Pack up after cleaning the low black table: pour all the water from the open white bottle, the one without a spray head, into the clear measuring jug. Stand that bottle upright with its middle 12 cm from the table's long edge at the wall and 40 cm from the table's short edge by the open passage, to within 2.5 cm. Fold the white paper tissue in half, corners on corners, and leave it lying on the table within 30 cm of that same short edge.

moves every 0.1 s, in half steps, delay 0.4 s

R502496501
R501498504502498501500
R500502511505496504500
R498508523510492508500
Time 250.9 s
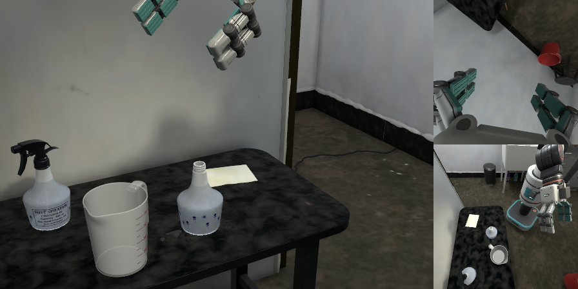C524 R486535411440563450574520436120e613424429

R495514532516484510500
R491520544521478514500
R488526557526474517500
R490530564529470519500
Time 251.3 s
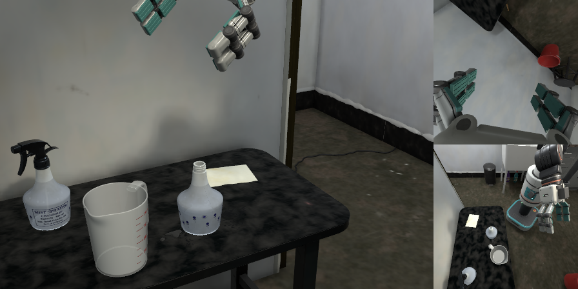C524 R486535413440563451575524438120e613424430

R490532566531468519500
R492532565533468520500
R494532566531468521500
R496534566531466521500
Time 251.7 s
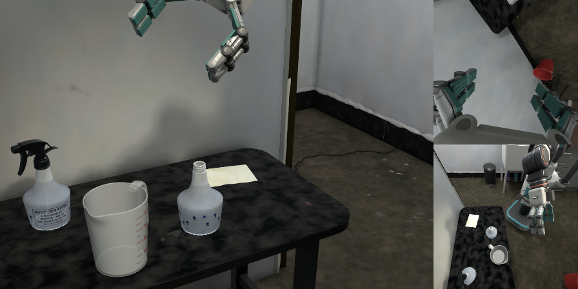C524 R483541424441564451581542459120e606426433

R496536566531466519500
R499536563529466519500
R501538564529466519500
R504540563529466521500
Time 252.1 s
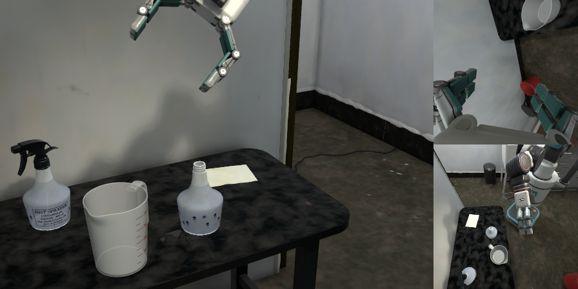C524 R481549438443566452578562492120e597430439

R504540561527464520500
R504540561527464520500
R507544560527464520500
R510546556527464520500
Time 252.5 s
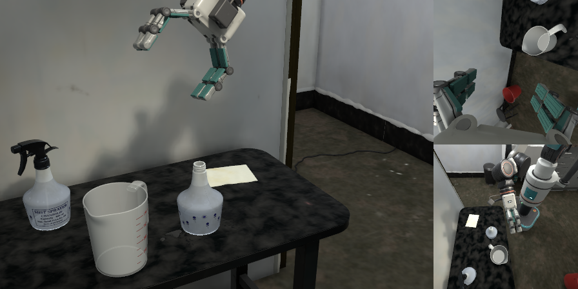C524 R480558453445569452565571527120e589435448

R511546555527464520500
R513548553526464522500
R513550553524464521500
R514550551524462521500
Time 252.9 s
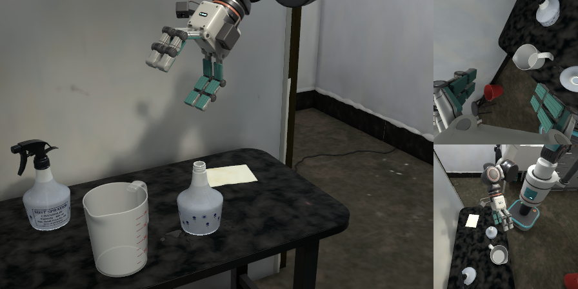C524 R481569466448570451541571558120e582442457

R517552548524462521500
R520554547524464521500
R521556543524464521500
R523560542524462523500
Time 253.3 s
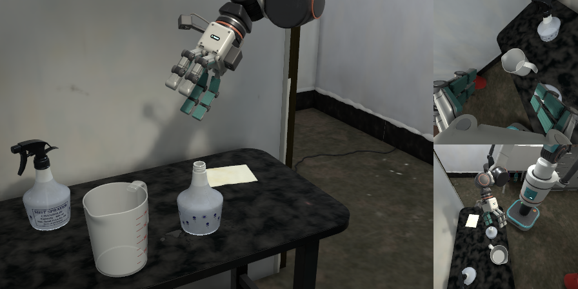C524 R484580478449570450509562578120e577451467

R524560540522462522500
R525562538522462522500
R525564536524462523500
R529564533521464524500
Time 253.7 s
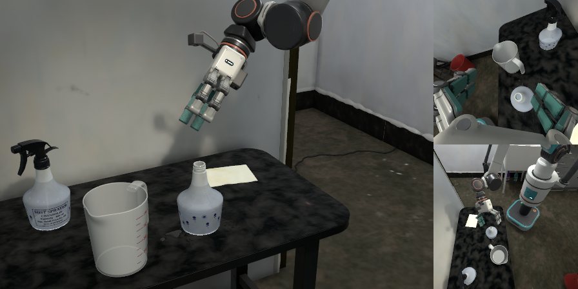C524 R488593489452571448475545586120e573461477

R530562530519464524500
R527558524518468521500
R523548519516474516500
R519534513513482511500
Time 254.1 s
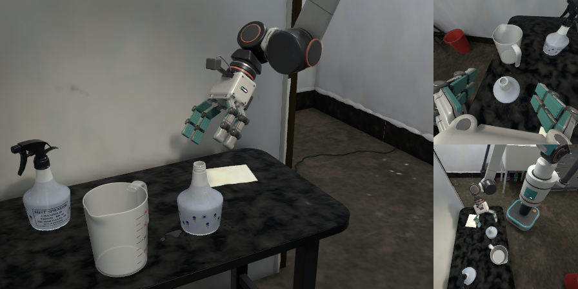C524 R494608498454571446443523579120e570473487

R512520508508488507500
R506508502503494503500
hold
hold
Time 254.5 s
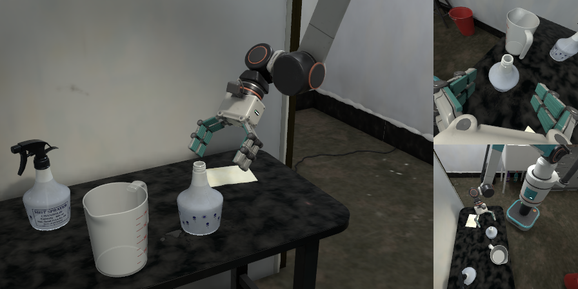C524 R499621503455570445425504566120e569485494

hold
hold
hold
R501494498
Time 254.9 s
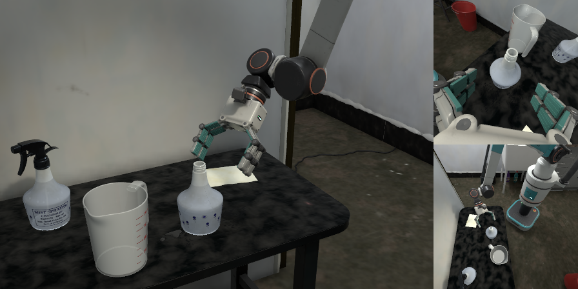C524 R500623504456571445422500563120e569488496

hold
hold
R501498498
R496504492
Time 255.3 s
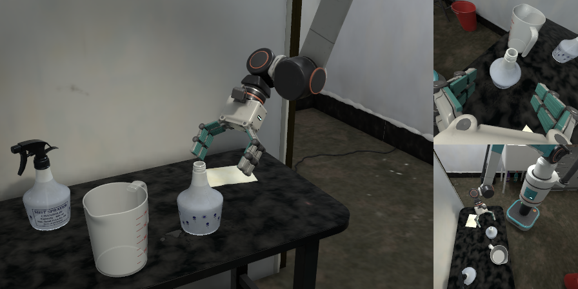C524 R500623504456571445422500563120e569488496

R490514482
R479530469
R470544458
R469548455
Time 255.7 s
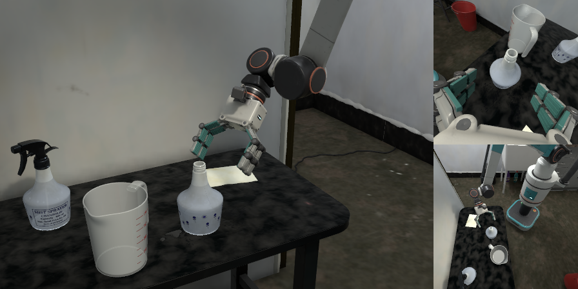C524 R500623503456571445422500563120e569488496

R472542459
R477534469
R483526475
R489514483
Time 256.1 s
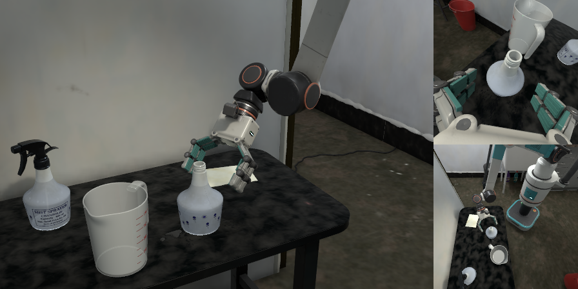C524 R495631496456571445422501563120e564494494

R493506491
R497502497
hold
hold
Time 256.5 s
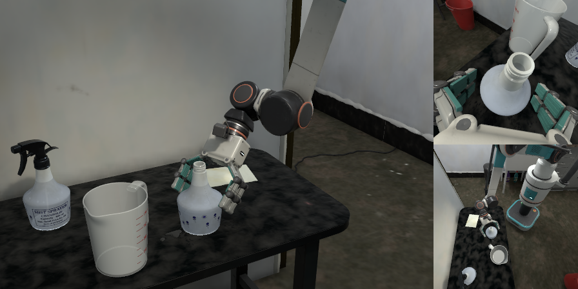C524 R490639490456571445422500563120e559501491

R503496499500498500464
hold
hold
hold
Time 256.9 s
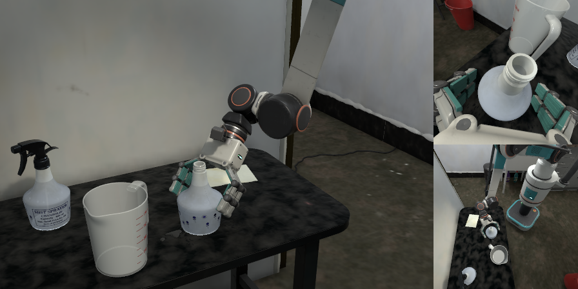C524 R489640489456571445422500563120e558503490

hold
hold
hold
hold
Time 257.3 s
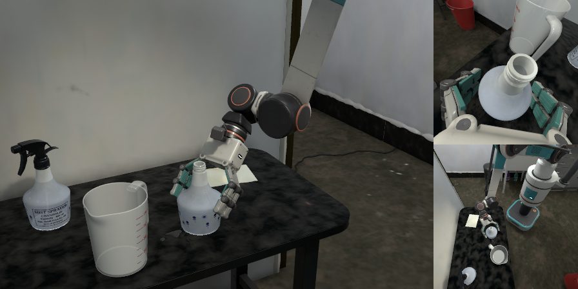C524 R489640489456571444422500562099e558503490

R498490499502500501500
R496478501506498500500
R490458505511492500500
R484442509515488499500
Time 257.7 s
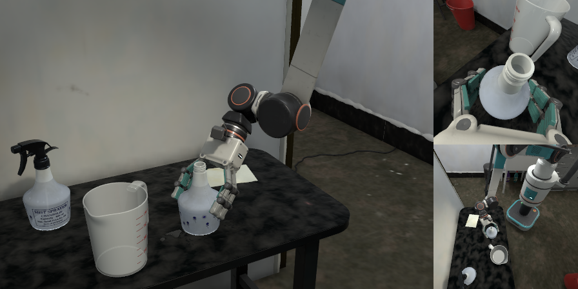C524 R489640489456571444422501562093e558503490

R473428512520484498500
R459424513524482498500
R449428514527480497500
R440436513529478497500
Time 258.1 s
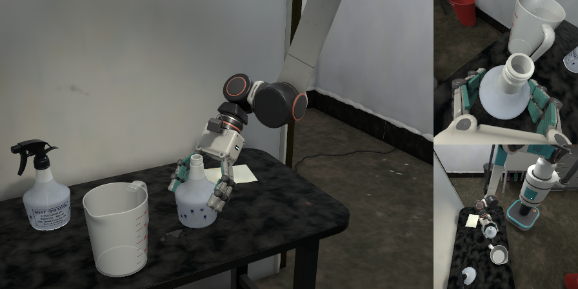C524 R487634490459574447419497559093e558497488

R437446510530478500500
R434454507530478500500
R435462503530478498500
R437470499530480498500
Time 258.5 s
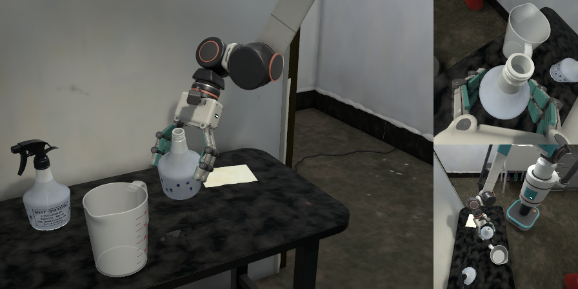C524 R477619493469584456411490544093e559483480

R440478496530480500500
R443484493529478497500
R446490490529478497500
R451496487530478498500
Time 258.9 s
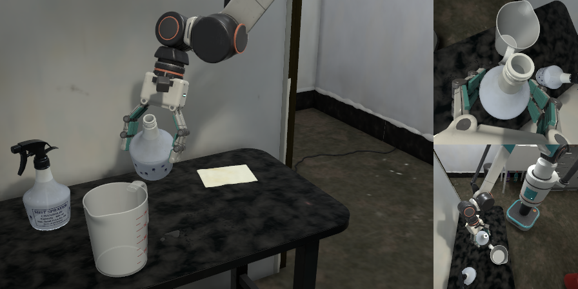C524 R463610495477593472404484525093e556478471

R458502486530478498500
R465506484530478498500
R472510482530478500500
R479514480528478499500
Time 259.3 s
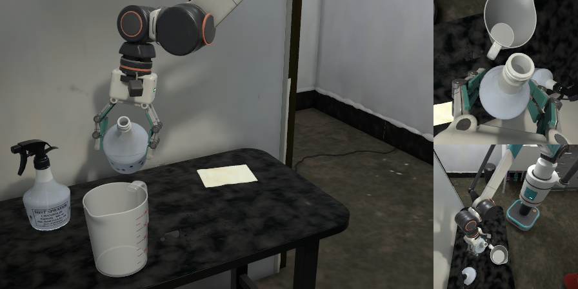C524 R450608493483598490402483505093e551480463

R487514483524480498500
R494512487520484496500
R499508491515490499500
R499502496508494501500
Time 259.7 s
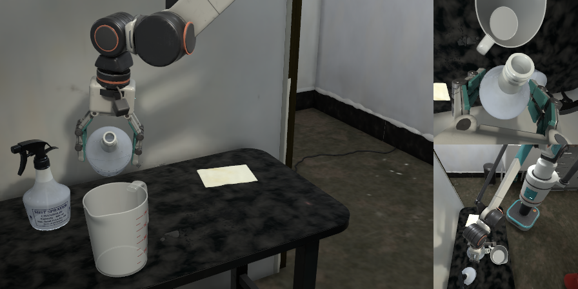C524 R443610489485598509402486484093e546483455

R501498498
hold
R502496501502500501500
hold
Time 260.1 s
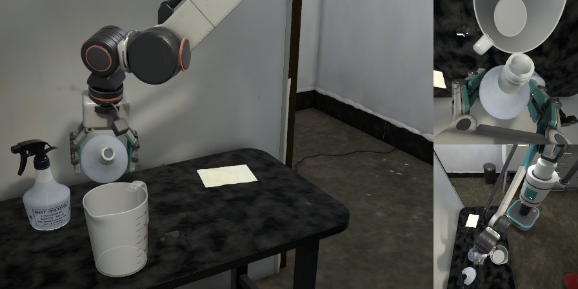C524 R441613487485596521404491472093e544485450

hold
hold
hold
R503494503
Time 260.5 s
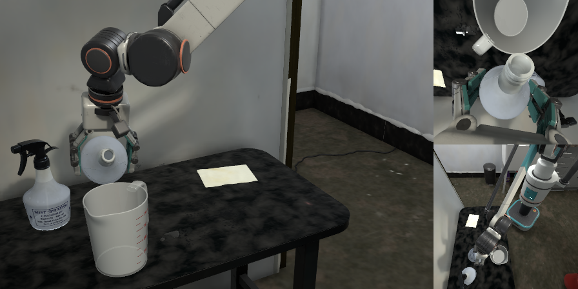C524 R441614487484596522405491471093e543486449

hold
hold
hold
R502494501504500501500
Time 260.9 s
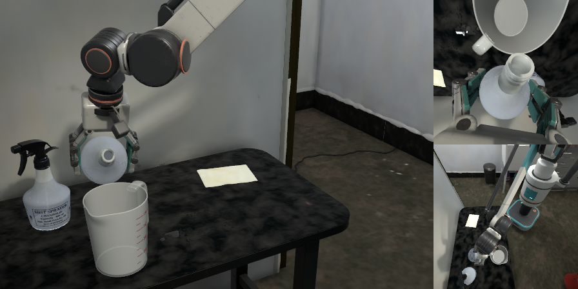C524 R441614487484596522405491471093e543486449

R502494501509500503500
R499494502516498508500
R499494502523498512500
R500494500525498513500
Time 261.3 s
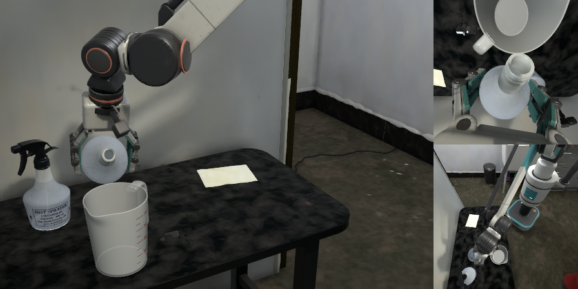C524 R441614487484596523405491471093e543486450

R499492497525498513500
R498492499523498512500
R499492497522498510500
R501492498520498509500
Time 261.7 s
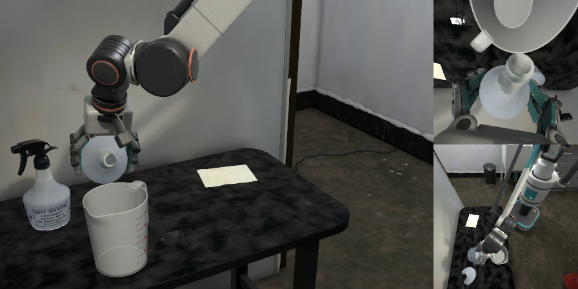C524 R441614487477591535406489469093e543484447

R501492498519498511500
R501490496519498511500
R501486496518498508500
R501484496518498508500
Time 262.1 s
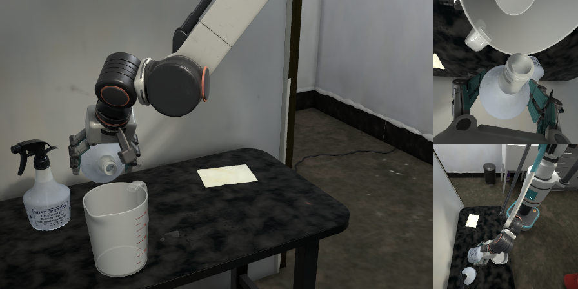C524 R440613487469581550407487465093e542484442

R500482494519498511500
R500482494519498511500
R502482494518498510500
R503482492518498510500
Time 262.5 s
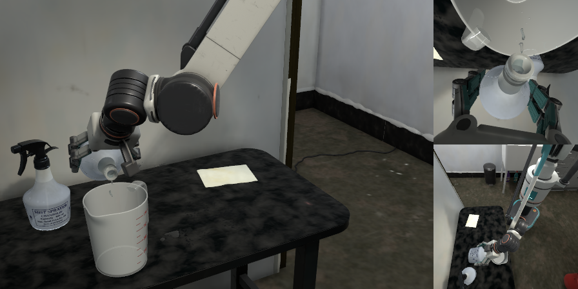C524 R440611486463570561409485461093e541485438

R503484492520498509500
R503484492520498509500
R505484493518496510500
R503482491518496510500
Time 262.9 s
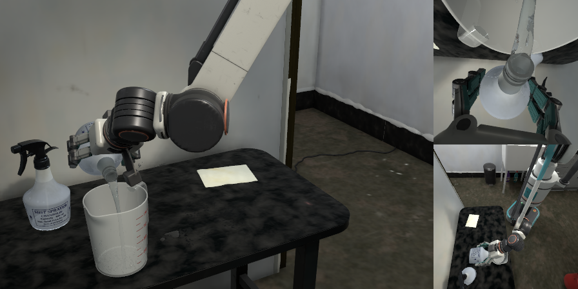C524 R440608485456557569411483457093e540487435

R503482491519498511500
R506482489519498511500
R506480489519496511500
R504474489519496511500
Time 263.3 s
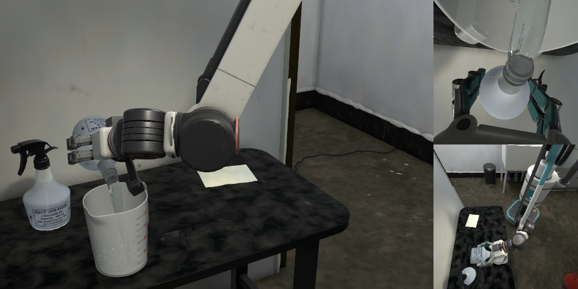C524 R440605483450543575414483453093e539490432

R506474487519498511500
R507472486519498511500
R507472486519498511500
R507472486521498512500
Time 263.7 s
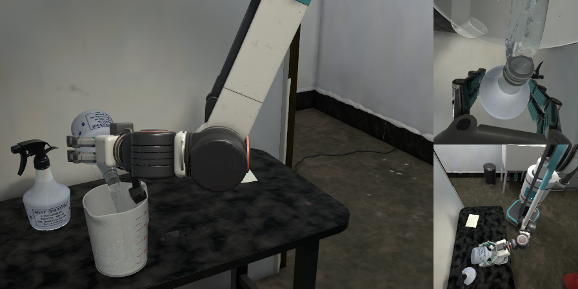C524 R441601480445527579416484448093e538494429

R508470484523496512500
R510470482523496514500
R510470482523496514500
R511474481523498512500
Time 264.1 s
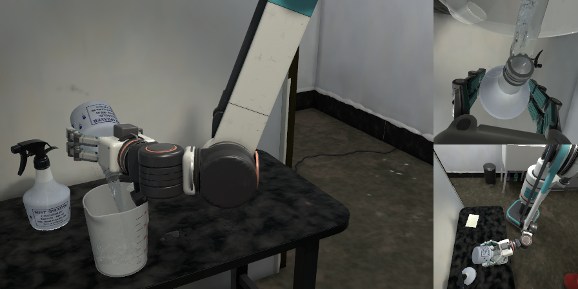C524 R442595477442510581419485444093e537497426

R511474481523498514500
R511474481523496514500
R510476482521496512500
R508482488516498510500
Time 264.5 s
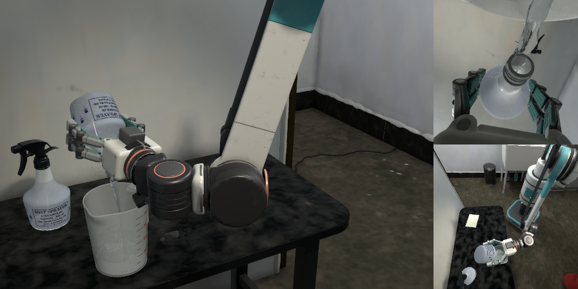C524 R444589472440490579422487439093e535502424

R506488494510498508500
hold
R502496501502500501500
hold
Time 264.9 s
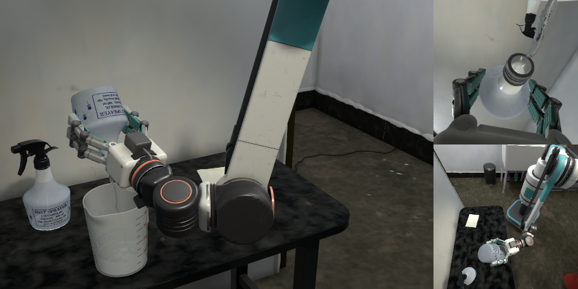C524 R446585468440472575424490435093e534508423

hold
hold
hold
hold
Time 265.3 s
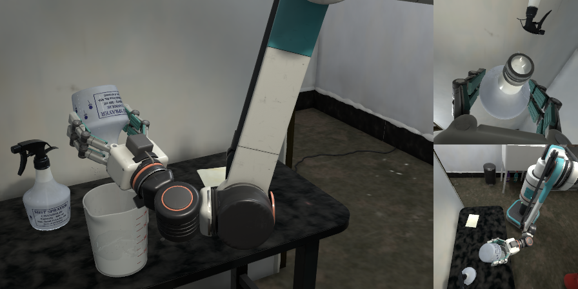C524 R446584467440468573425491435093e534510423

hold
hold
hold
hold
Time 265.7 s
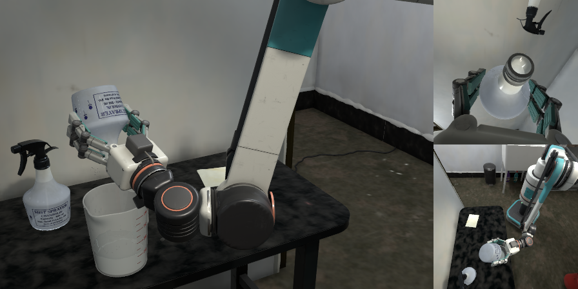C524 R446584467440468573425491435093e534510423

hold
hold
hold
hold
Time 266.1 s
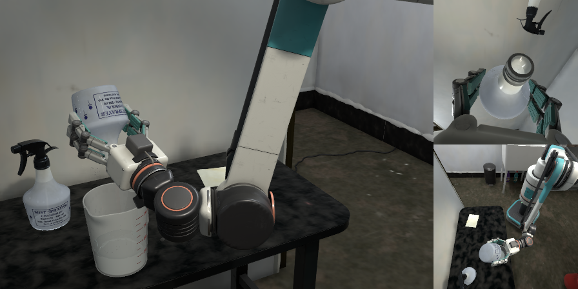C524 R446584467440468573425491435093e534510423

hold
hold
hold
hold
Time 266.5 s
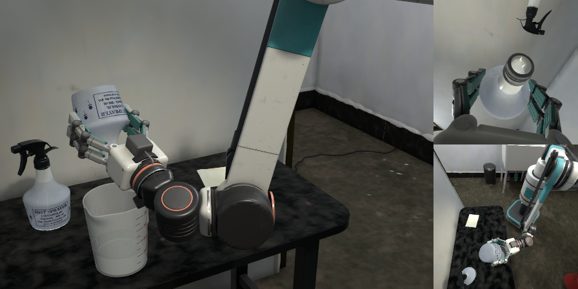C524 R446584467440468573425491435093e534510423

hold
hold
R501498504494500498500
R496502511487502494500
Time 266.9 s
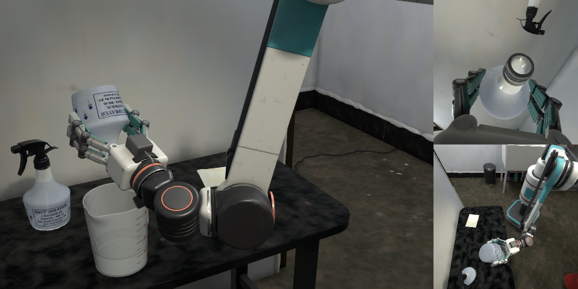C524 R446584467440468573425491435093e534510423

R493506521479504488500
R489510530468506482500
R487514536459506477500
R487518538455506476500
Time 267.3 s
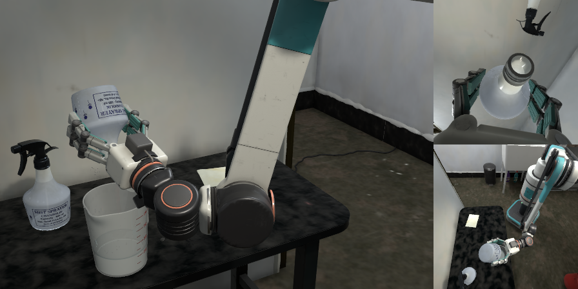C524 R446584468440471574425490435093e534509423

R491522539454506480500
R495526539454508486500
R502530537455510497500
R508532539456512510500
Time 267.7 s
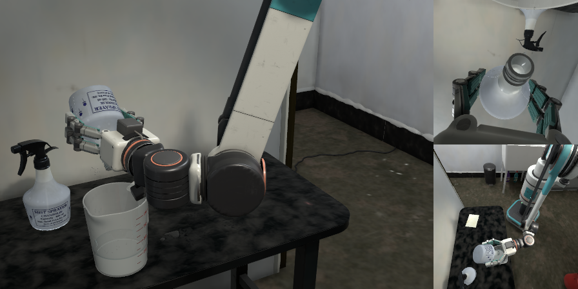C524 R442588475441500581420485442093e536498424

R511530542457514521500
R515528543457516525500
R517526542461518527500
R518524540460520529500
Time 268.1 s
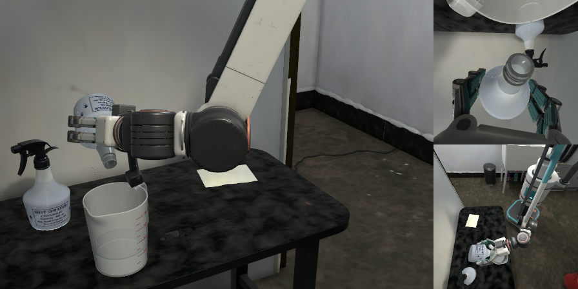C524 R441595483448532579415472455093e540487430

R517522538460522529500
R517520538460522529500
R517518538463522527500
R515518535463524527500
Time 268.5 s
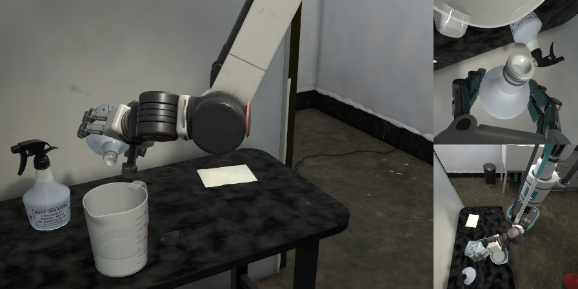C524 R444602493450546573419445479093e541485437

R514516532463524527500
R514516532463524527500
R513516530463526527500
R511516529463526527500
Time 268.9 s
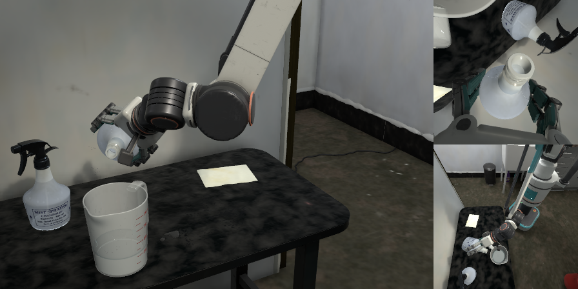C524 R447607501451556567433427513093e543484445

R509518529463526527500
R510518527464526525500
R508520526464528525500
R506520525465528526500
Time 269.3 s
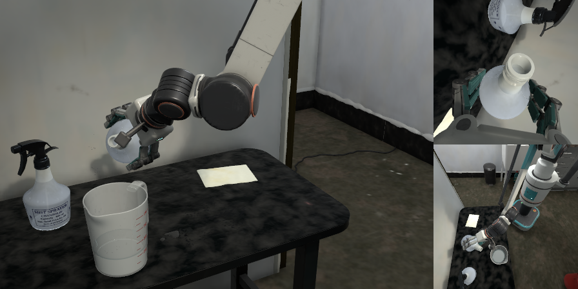C524 R450612508450564559456423546093e545484452

R504522525465528526500
R505524523464528525500
R506526525464528525500
R504528525465528526500
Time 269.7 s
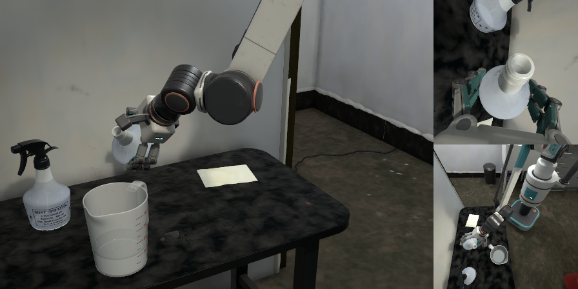C524 R451617514448569551484434574093e546485458

R504530525465530526500
R504532525464528524500
R506534525467526522500
R506534525469526521500
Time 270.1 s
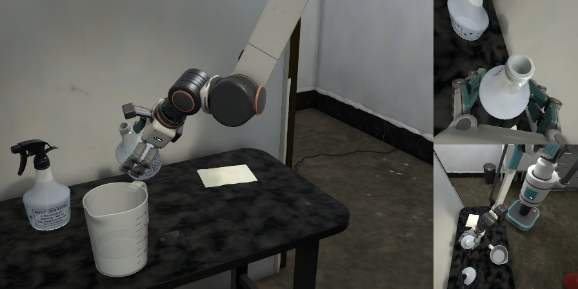C524 R452623520445571543514457589093e547489465

R504532518475520517500
R502528511483512511500
R502524507492508506500
R502518501
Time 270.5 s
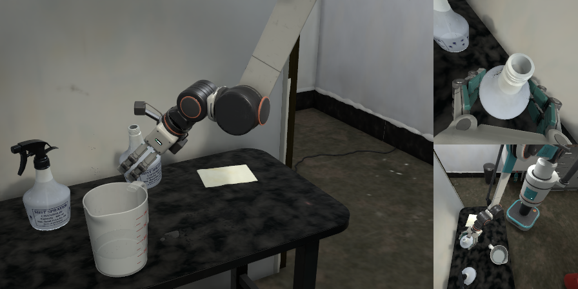C524 R453631525440571537540487591093e548497472

R503510499
R503504499500500500527
hold
R500498500
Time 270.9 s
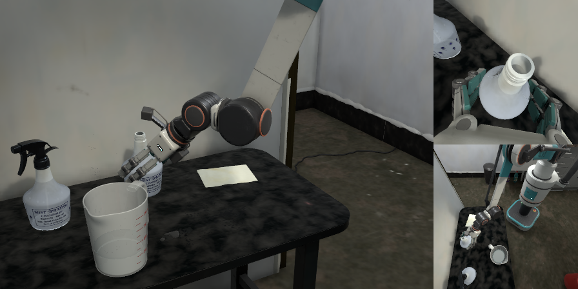C524 R453638528438571534549500587093e548504475

hold
hold
hold
hold
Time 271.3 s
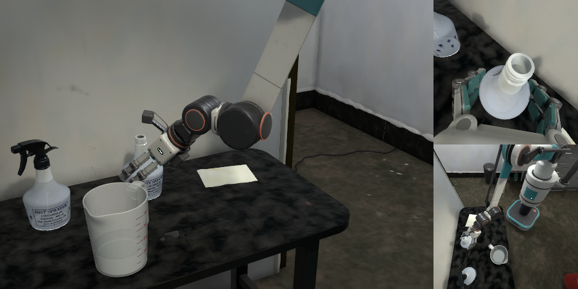C524 R453640528438571534549500587096e547506475

hold
hold
hold
R501496498
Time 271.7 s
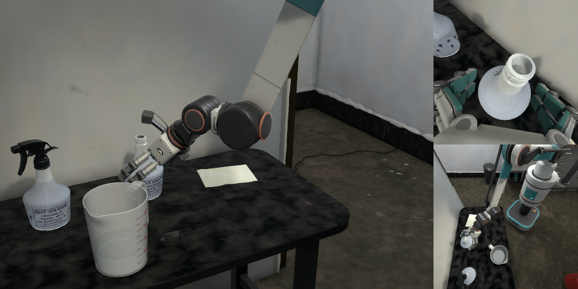C524 R453640528438571534549500587120e547506475

hold
R501498498
hold
hold
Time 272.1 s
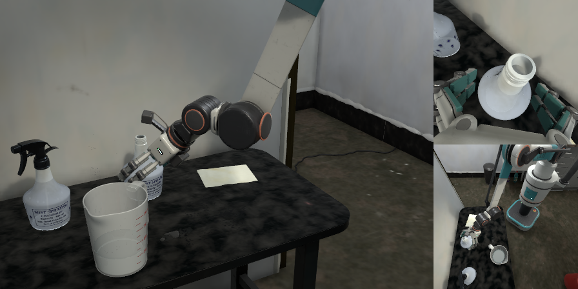C524 R453640528438571534549500587120e547506475

R506490496
R513480492
R526466486
R536454483
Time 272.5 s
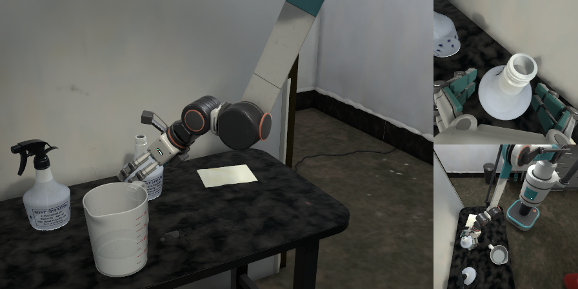C524 R453640528438571534549500587120e547506475

R541448480499502497500
R543450479495506496500
R545458486490512492500
R545468499485518488500
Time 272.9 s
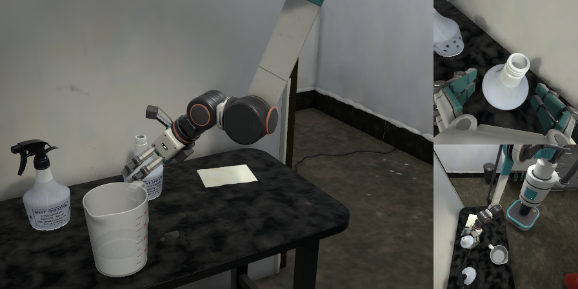C524 R457635525438571534549500587120e548501475

R547480512482522485500
R550488520480522485487
R553496529480524485500
R559502538480524485466
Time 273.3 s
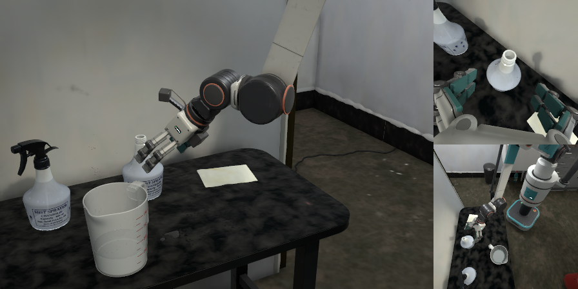C524 R467625522444575534555503584120e552487473

R561510543480524485500
R563514545480524485467
R560520546481524483500
R558524546481524483466
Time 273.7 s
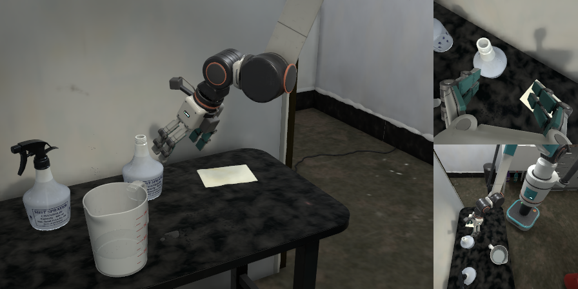C524 R478624527459586531569507572104e556480475

R554530544480524485500
R549534542480524485478
R543538536481524483500
R537540528481524483497
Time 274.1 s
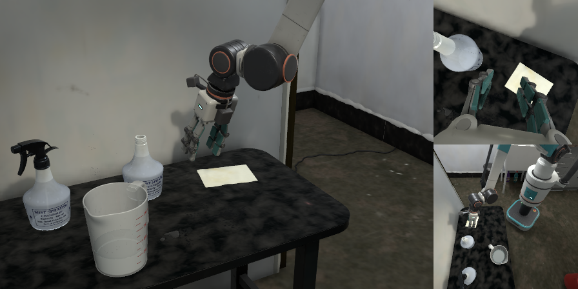C524 R492628537476594523583508556059e561481482

R527538520482520485500
R517534512485518488500
R510524508490514492500
R506514502495508496500
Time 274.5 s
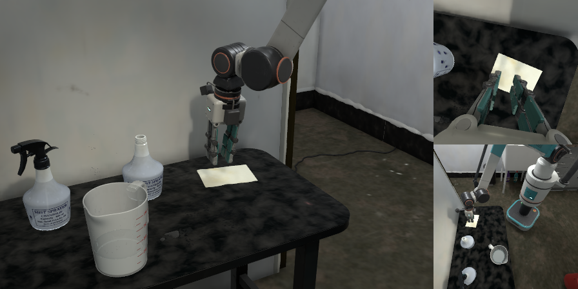C524 R502637546491599510592505538028e563489490

R501504498
hold
hold
hold
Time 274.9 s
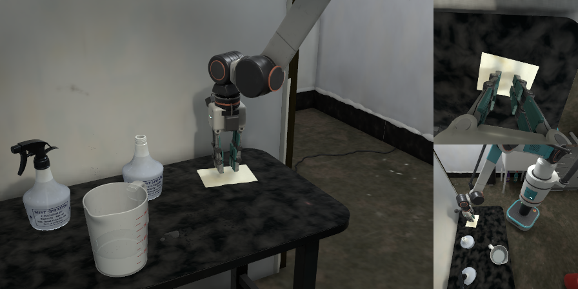C524 R506644549499600500596501526028e563499495

R500498500
R500502500
R502506501
R502506501
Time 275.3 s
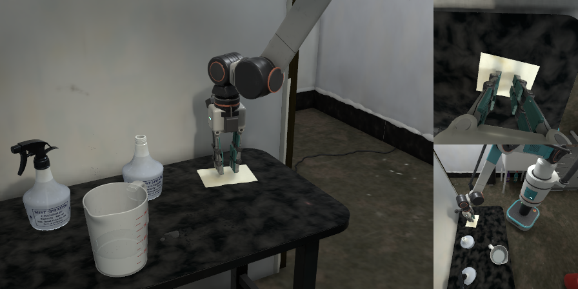C524 R506645549500600500597500526028e563501495

R500506500
R501508498
R501508498
R501506498
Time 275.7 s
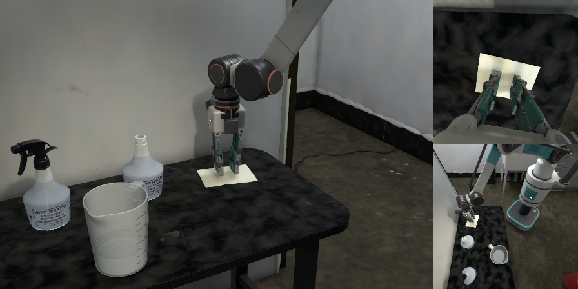C524 R506646550500600500597500526028e563502495

R501506498
R500508500
R501496498
hold
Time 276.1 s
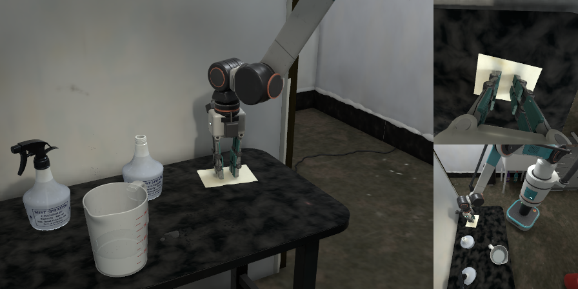C524 R506648550500600500597500526028e563504496

hold
hold
hold
hold
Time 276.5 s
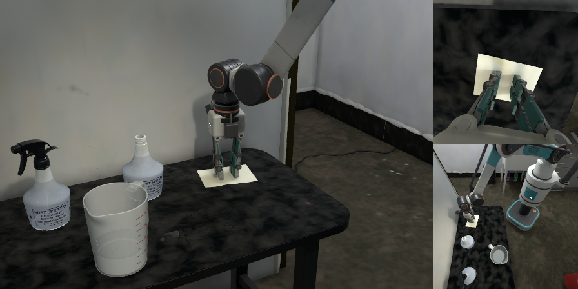C524 R506649550500600500597500526028e563504496

R500498500
hold
R501500498500500500495
R502500494
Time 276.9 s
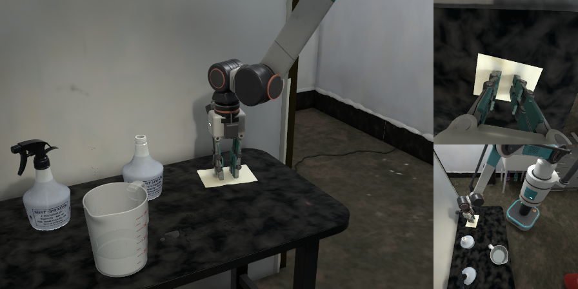C524 R506649550500600500597500526028e563504496

R503500492500500500490
R501502492
R501500490500500500493
R503502491
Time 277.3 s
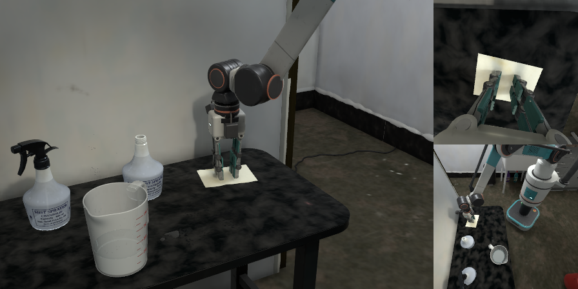C524 R506649550500600500597500526028e563505496

R503500491500500500497
R503500491
R503500491500500500495
R503502492
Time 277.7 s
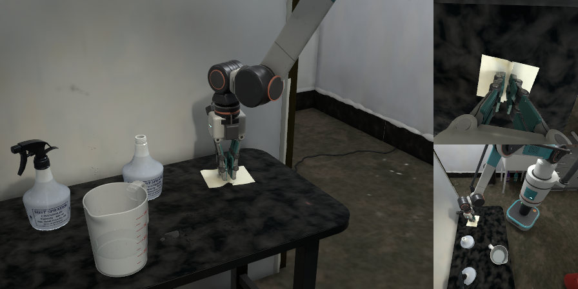C524 R506649548500600500597500526011e562504495

R503500492
hold
hold
R503492499499500504500
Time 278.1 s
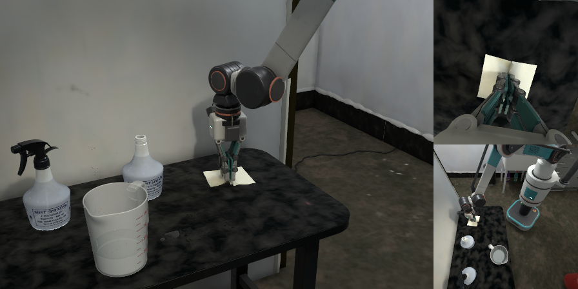C524 R506649546500600500597500526002e562504495

R503488499496500511500
R504476499495500520500
R504464499493500527500
R504462499491500531500
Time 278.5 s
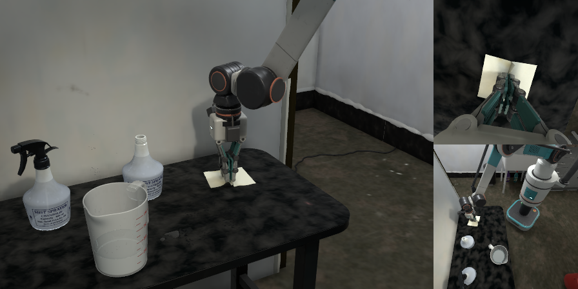C524 R506649546500600500597500526002e562503495

R504466501491500533500
R502472501493500533500
R501476498493500533500
R499478497491500533500
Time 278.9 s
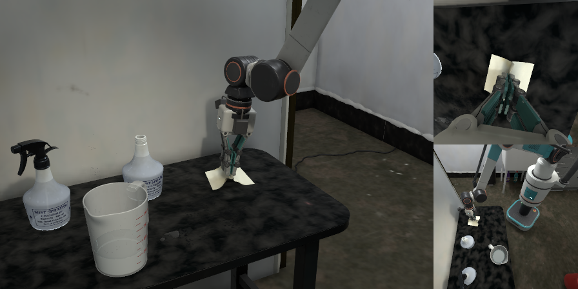C524 R507644546483598495595517525002e566498497

R498480499491500533500
R498480499491500533500
R501480498491500533500
R503482499491500533500
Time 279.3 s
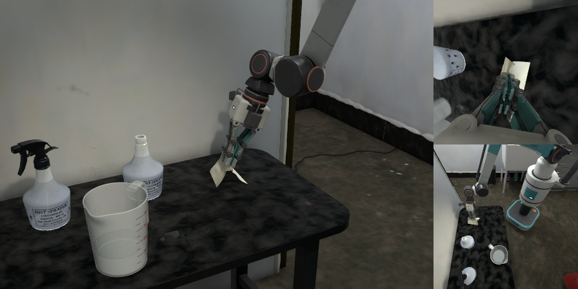C524 R507639546459591489588542524002e573493502

R504486499492500529500
R510496501495500520500
R518506502498500512500
R524512504
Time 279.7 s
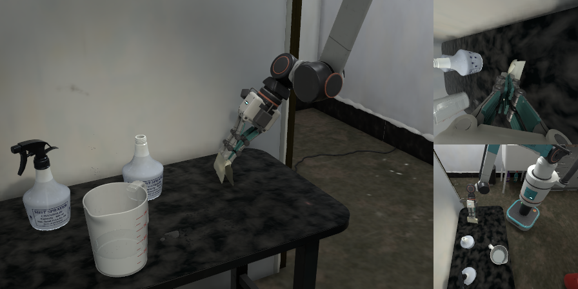C524 R507635546438577483574564520002e579495507

R528516505501498498500
R532516507502498494500
R532514507501500492500
R530514506501500492500
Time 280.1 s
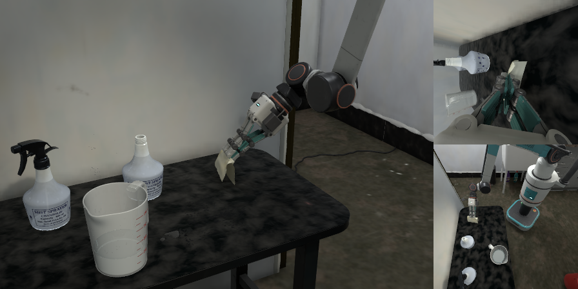C524 R510635547428567481565574517002e583500512

R530516506503500491500
R529518508503500491500
R530518506503500491500
R530520506504500489500
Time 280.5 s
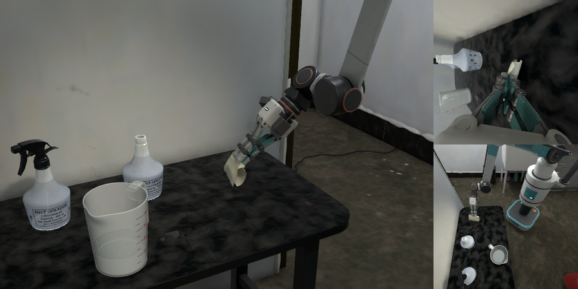C524 R516639548431570481568571518002e586502514

R530518506504500489500
R528516505501500490500
R528512505501500490500
R521508505503500492500
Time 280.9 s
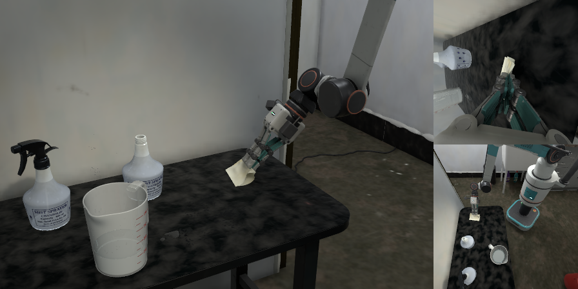C524 R523644550436575483573566520002e588504515

R514504503
R506500500501500498500
hold
hold
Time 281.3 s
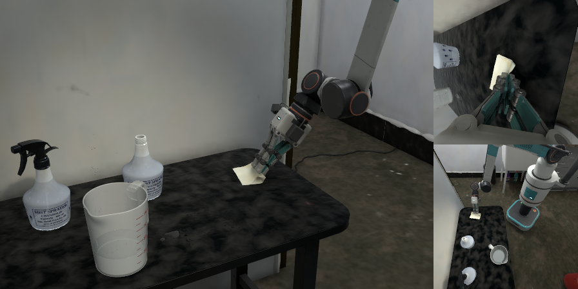C524 R529648552442580484577560521002e589504516

R501494498500500500510
R501490498500500500522
R501488498
R501488498
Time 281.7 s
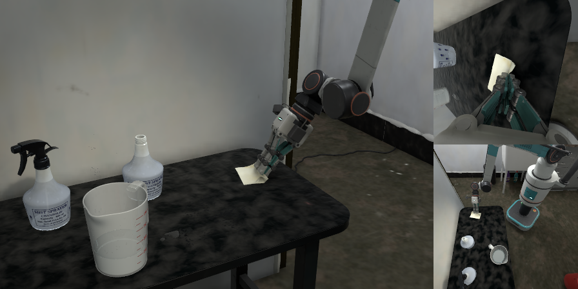C524 R530649552443581484578559521002e590505516

R504488499
R508482501
R514468503
R520458505502500501503
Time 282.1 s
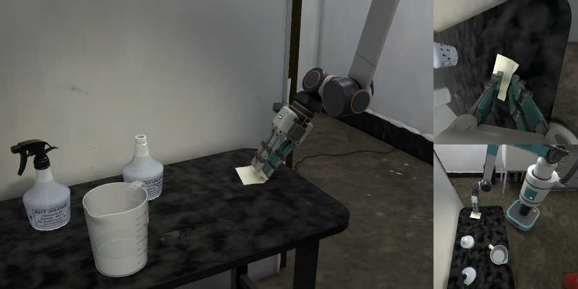C524 R530647552443581484578559521024e590503516

R522452503
R520446503500500500525
R518438504
R516428503500500500540
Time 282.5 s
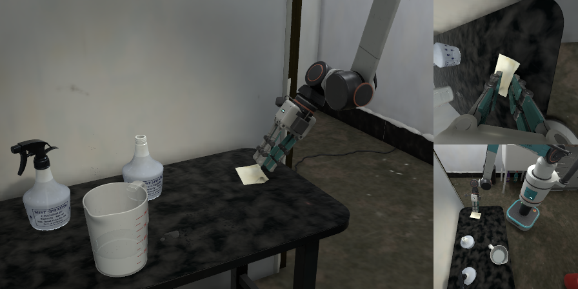C524 R532642553443581484578559521024e591499516

R515418501
R513412500500500500540
R510414501499500502530
R508420501499500502528
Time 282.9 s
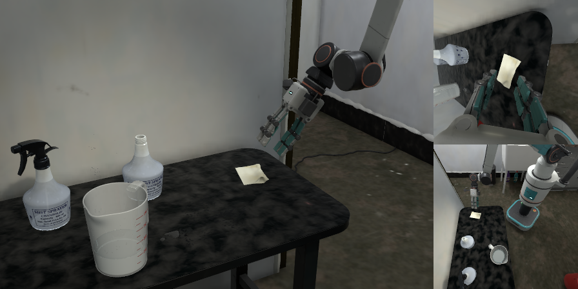C524 R537630554443581485578559521052e595489514

R506440500
R504462499
R502482501
hold
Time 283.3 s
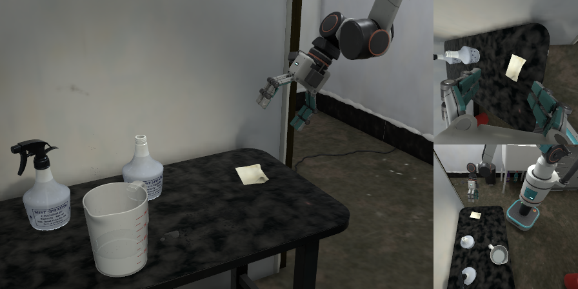C524 R539611554443581484578559521112e600473508

hold
hold
hold
hold
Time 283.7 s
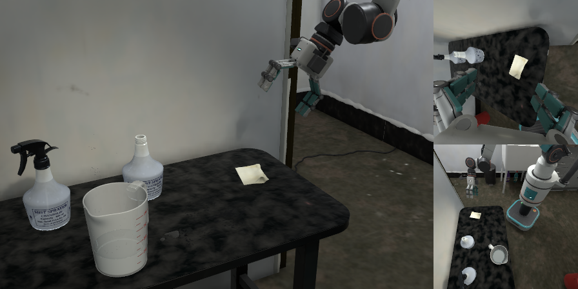C524 R540604555443581484578559521120e602466504

hold
hold
hold
hold
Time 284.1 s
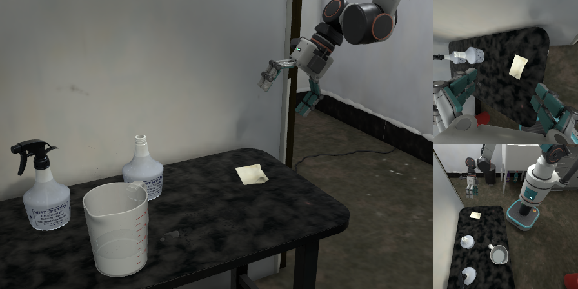C524 R540605555443581484578559521120e602466504

hold
hold
hold
hold
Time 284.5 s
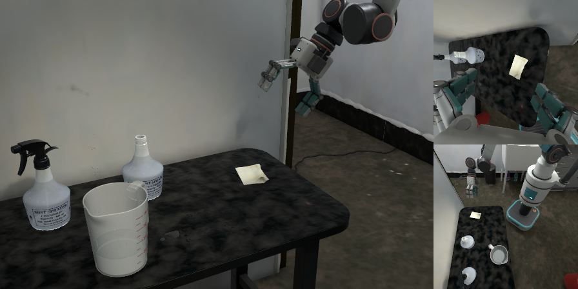C524 R540605555443581484578559521120e602466504

hold
hold
hold
hold
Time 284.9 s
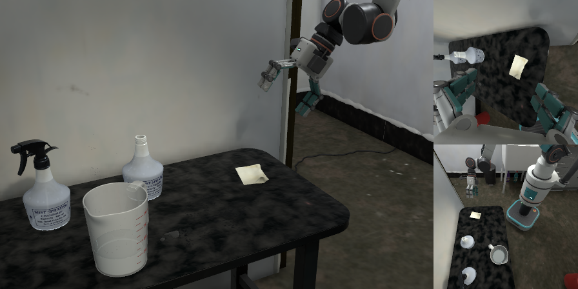C524 R540605555443581484578559521120e602466504

hold
hold
hold
hold
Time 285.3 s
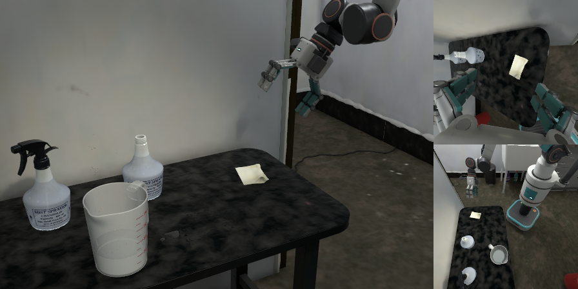C524 R540605555443581484578559521120e602466504

done
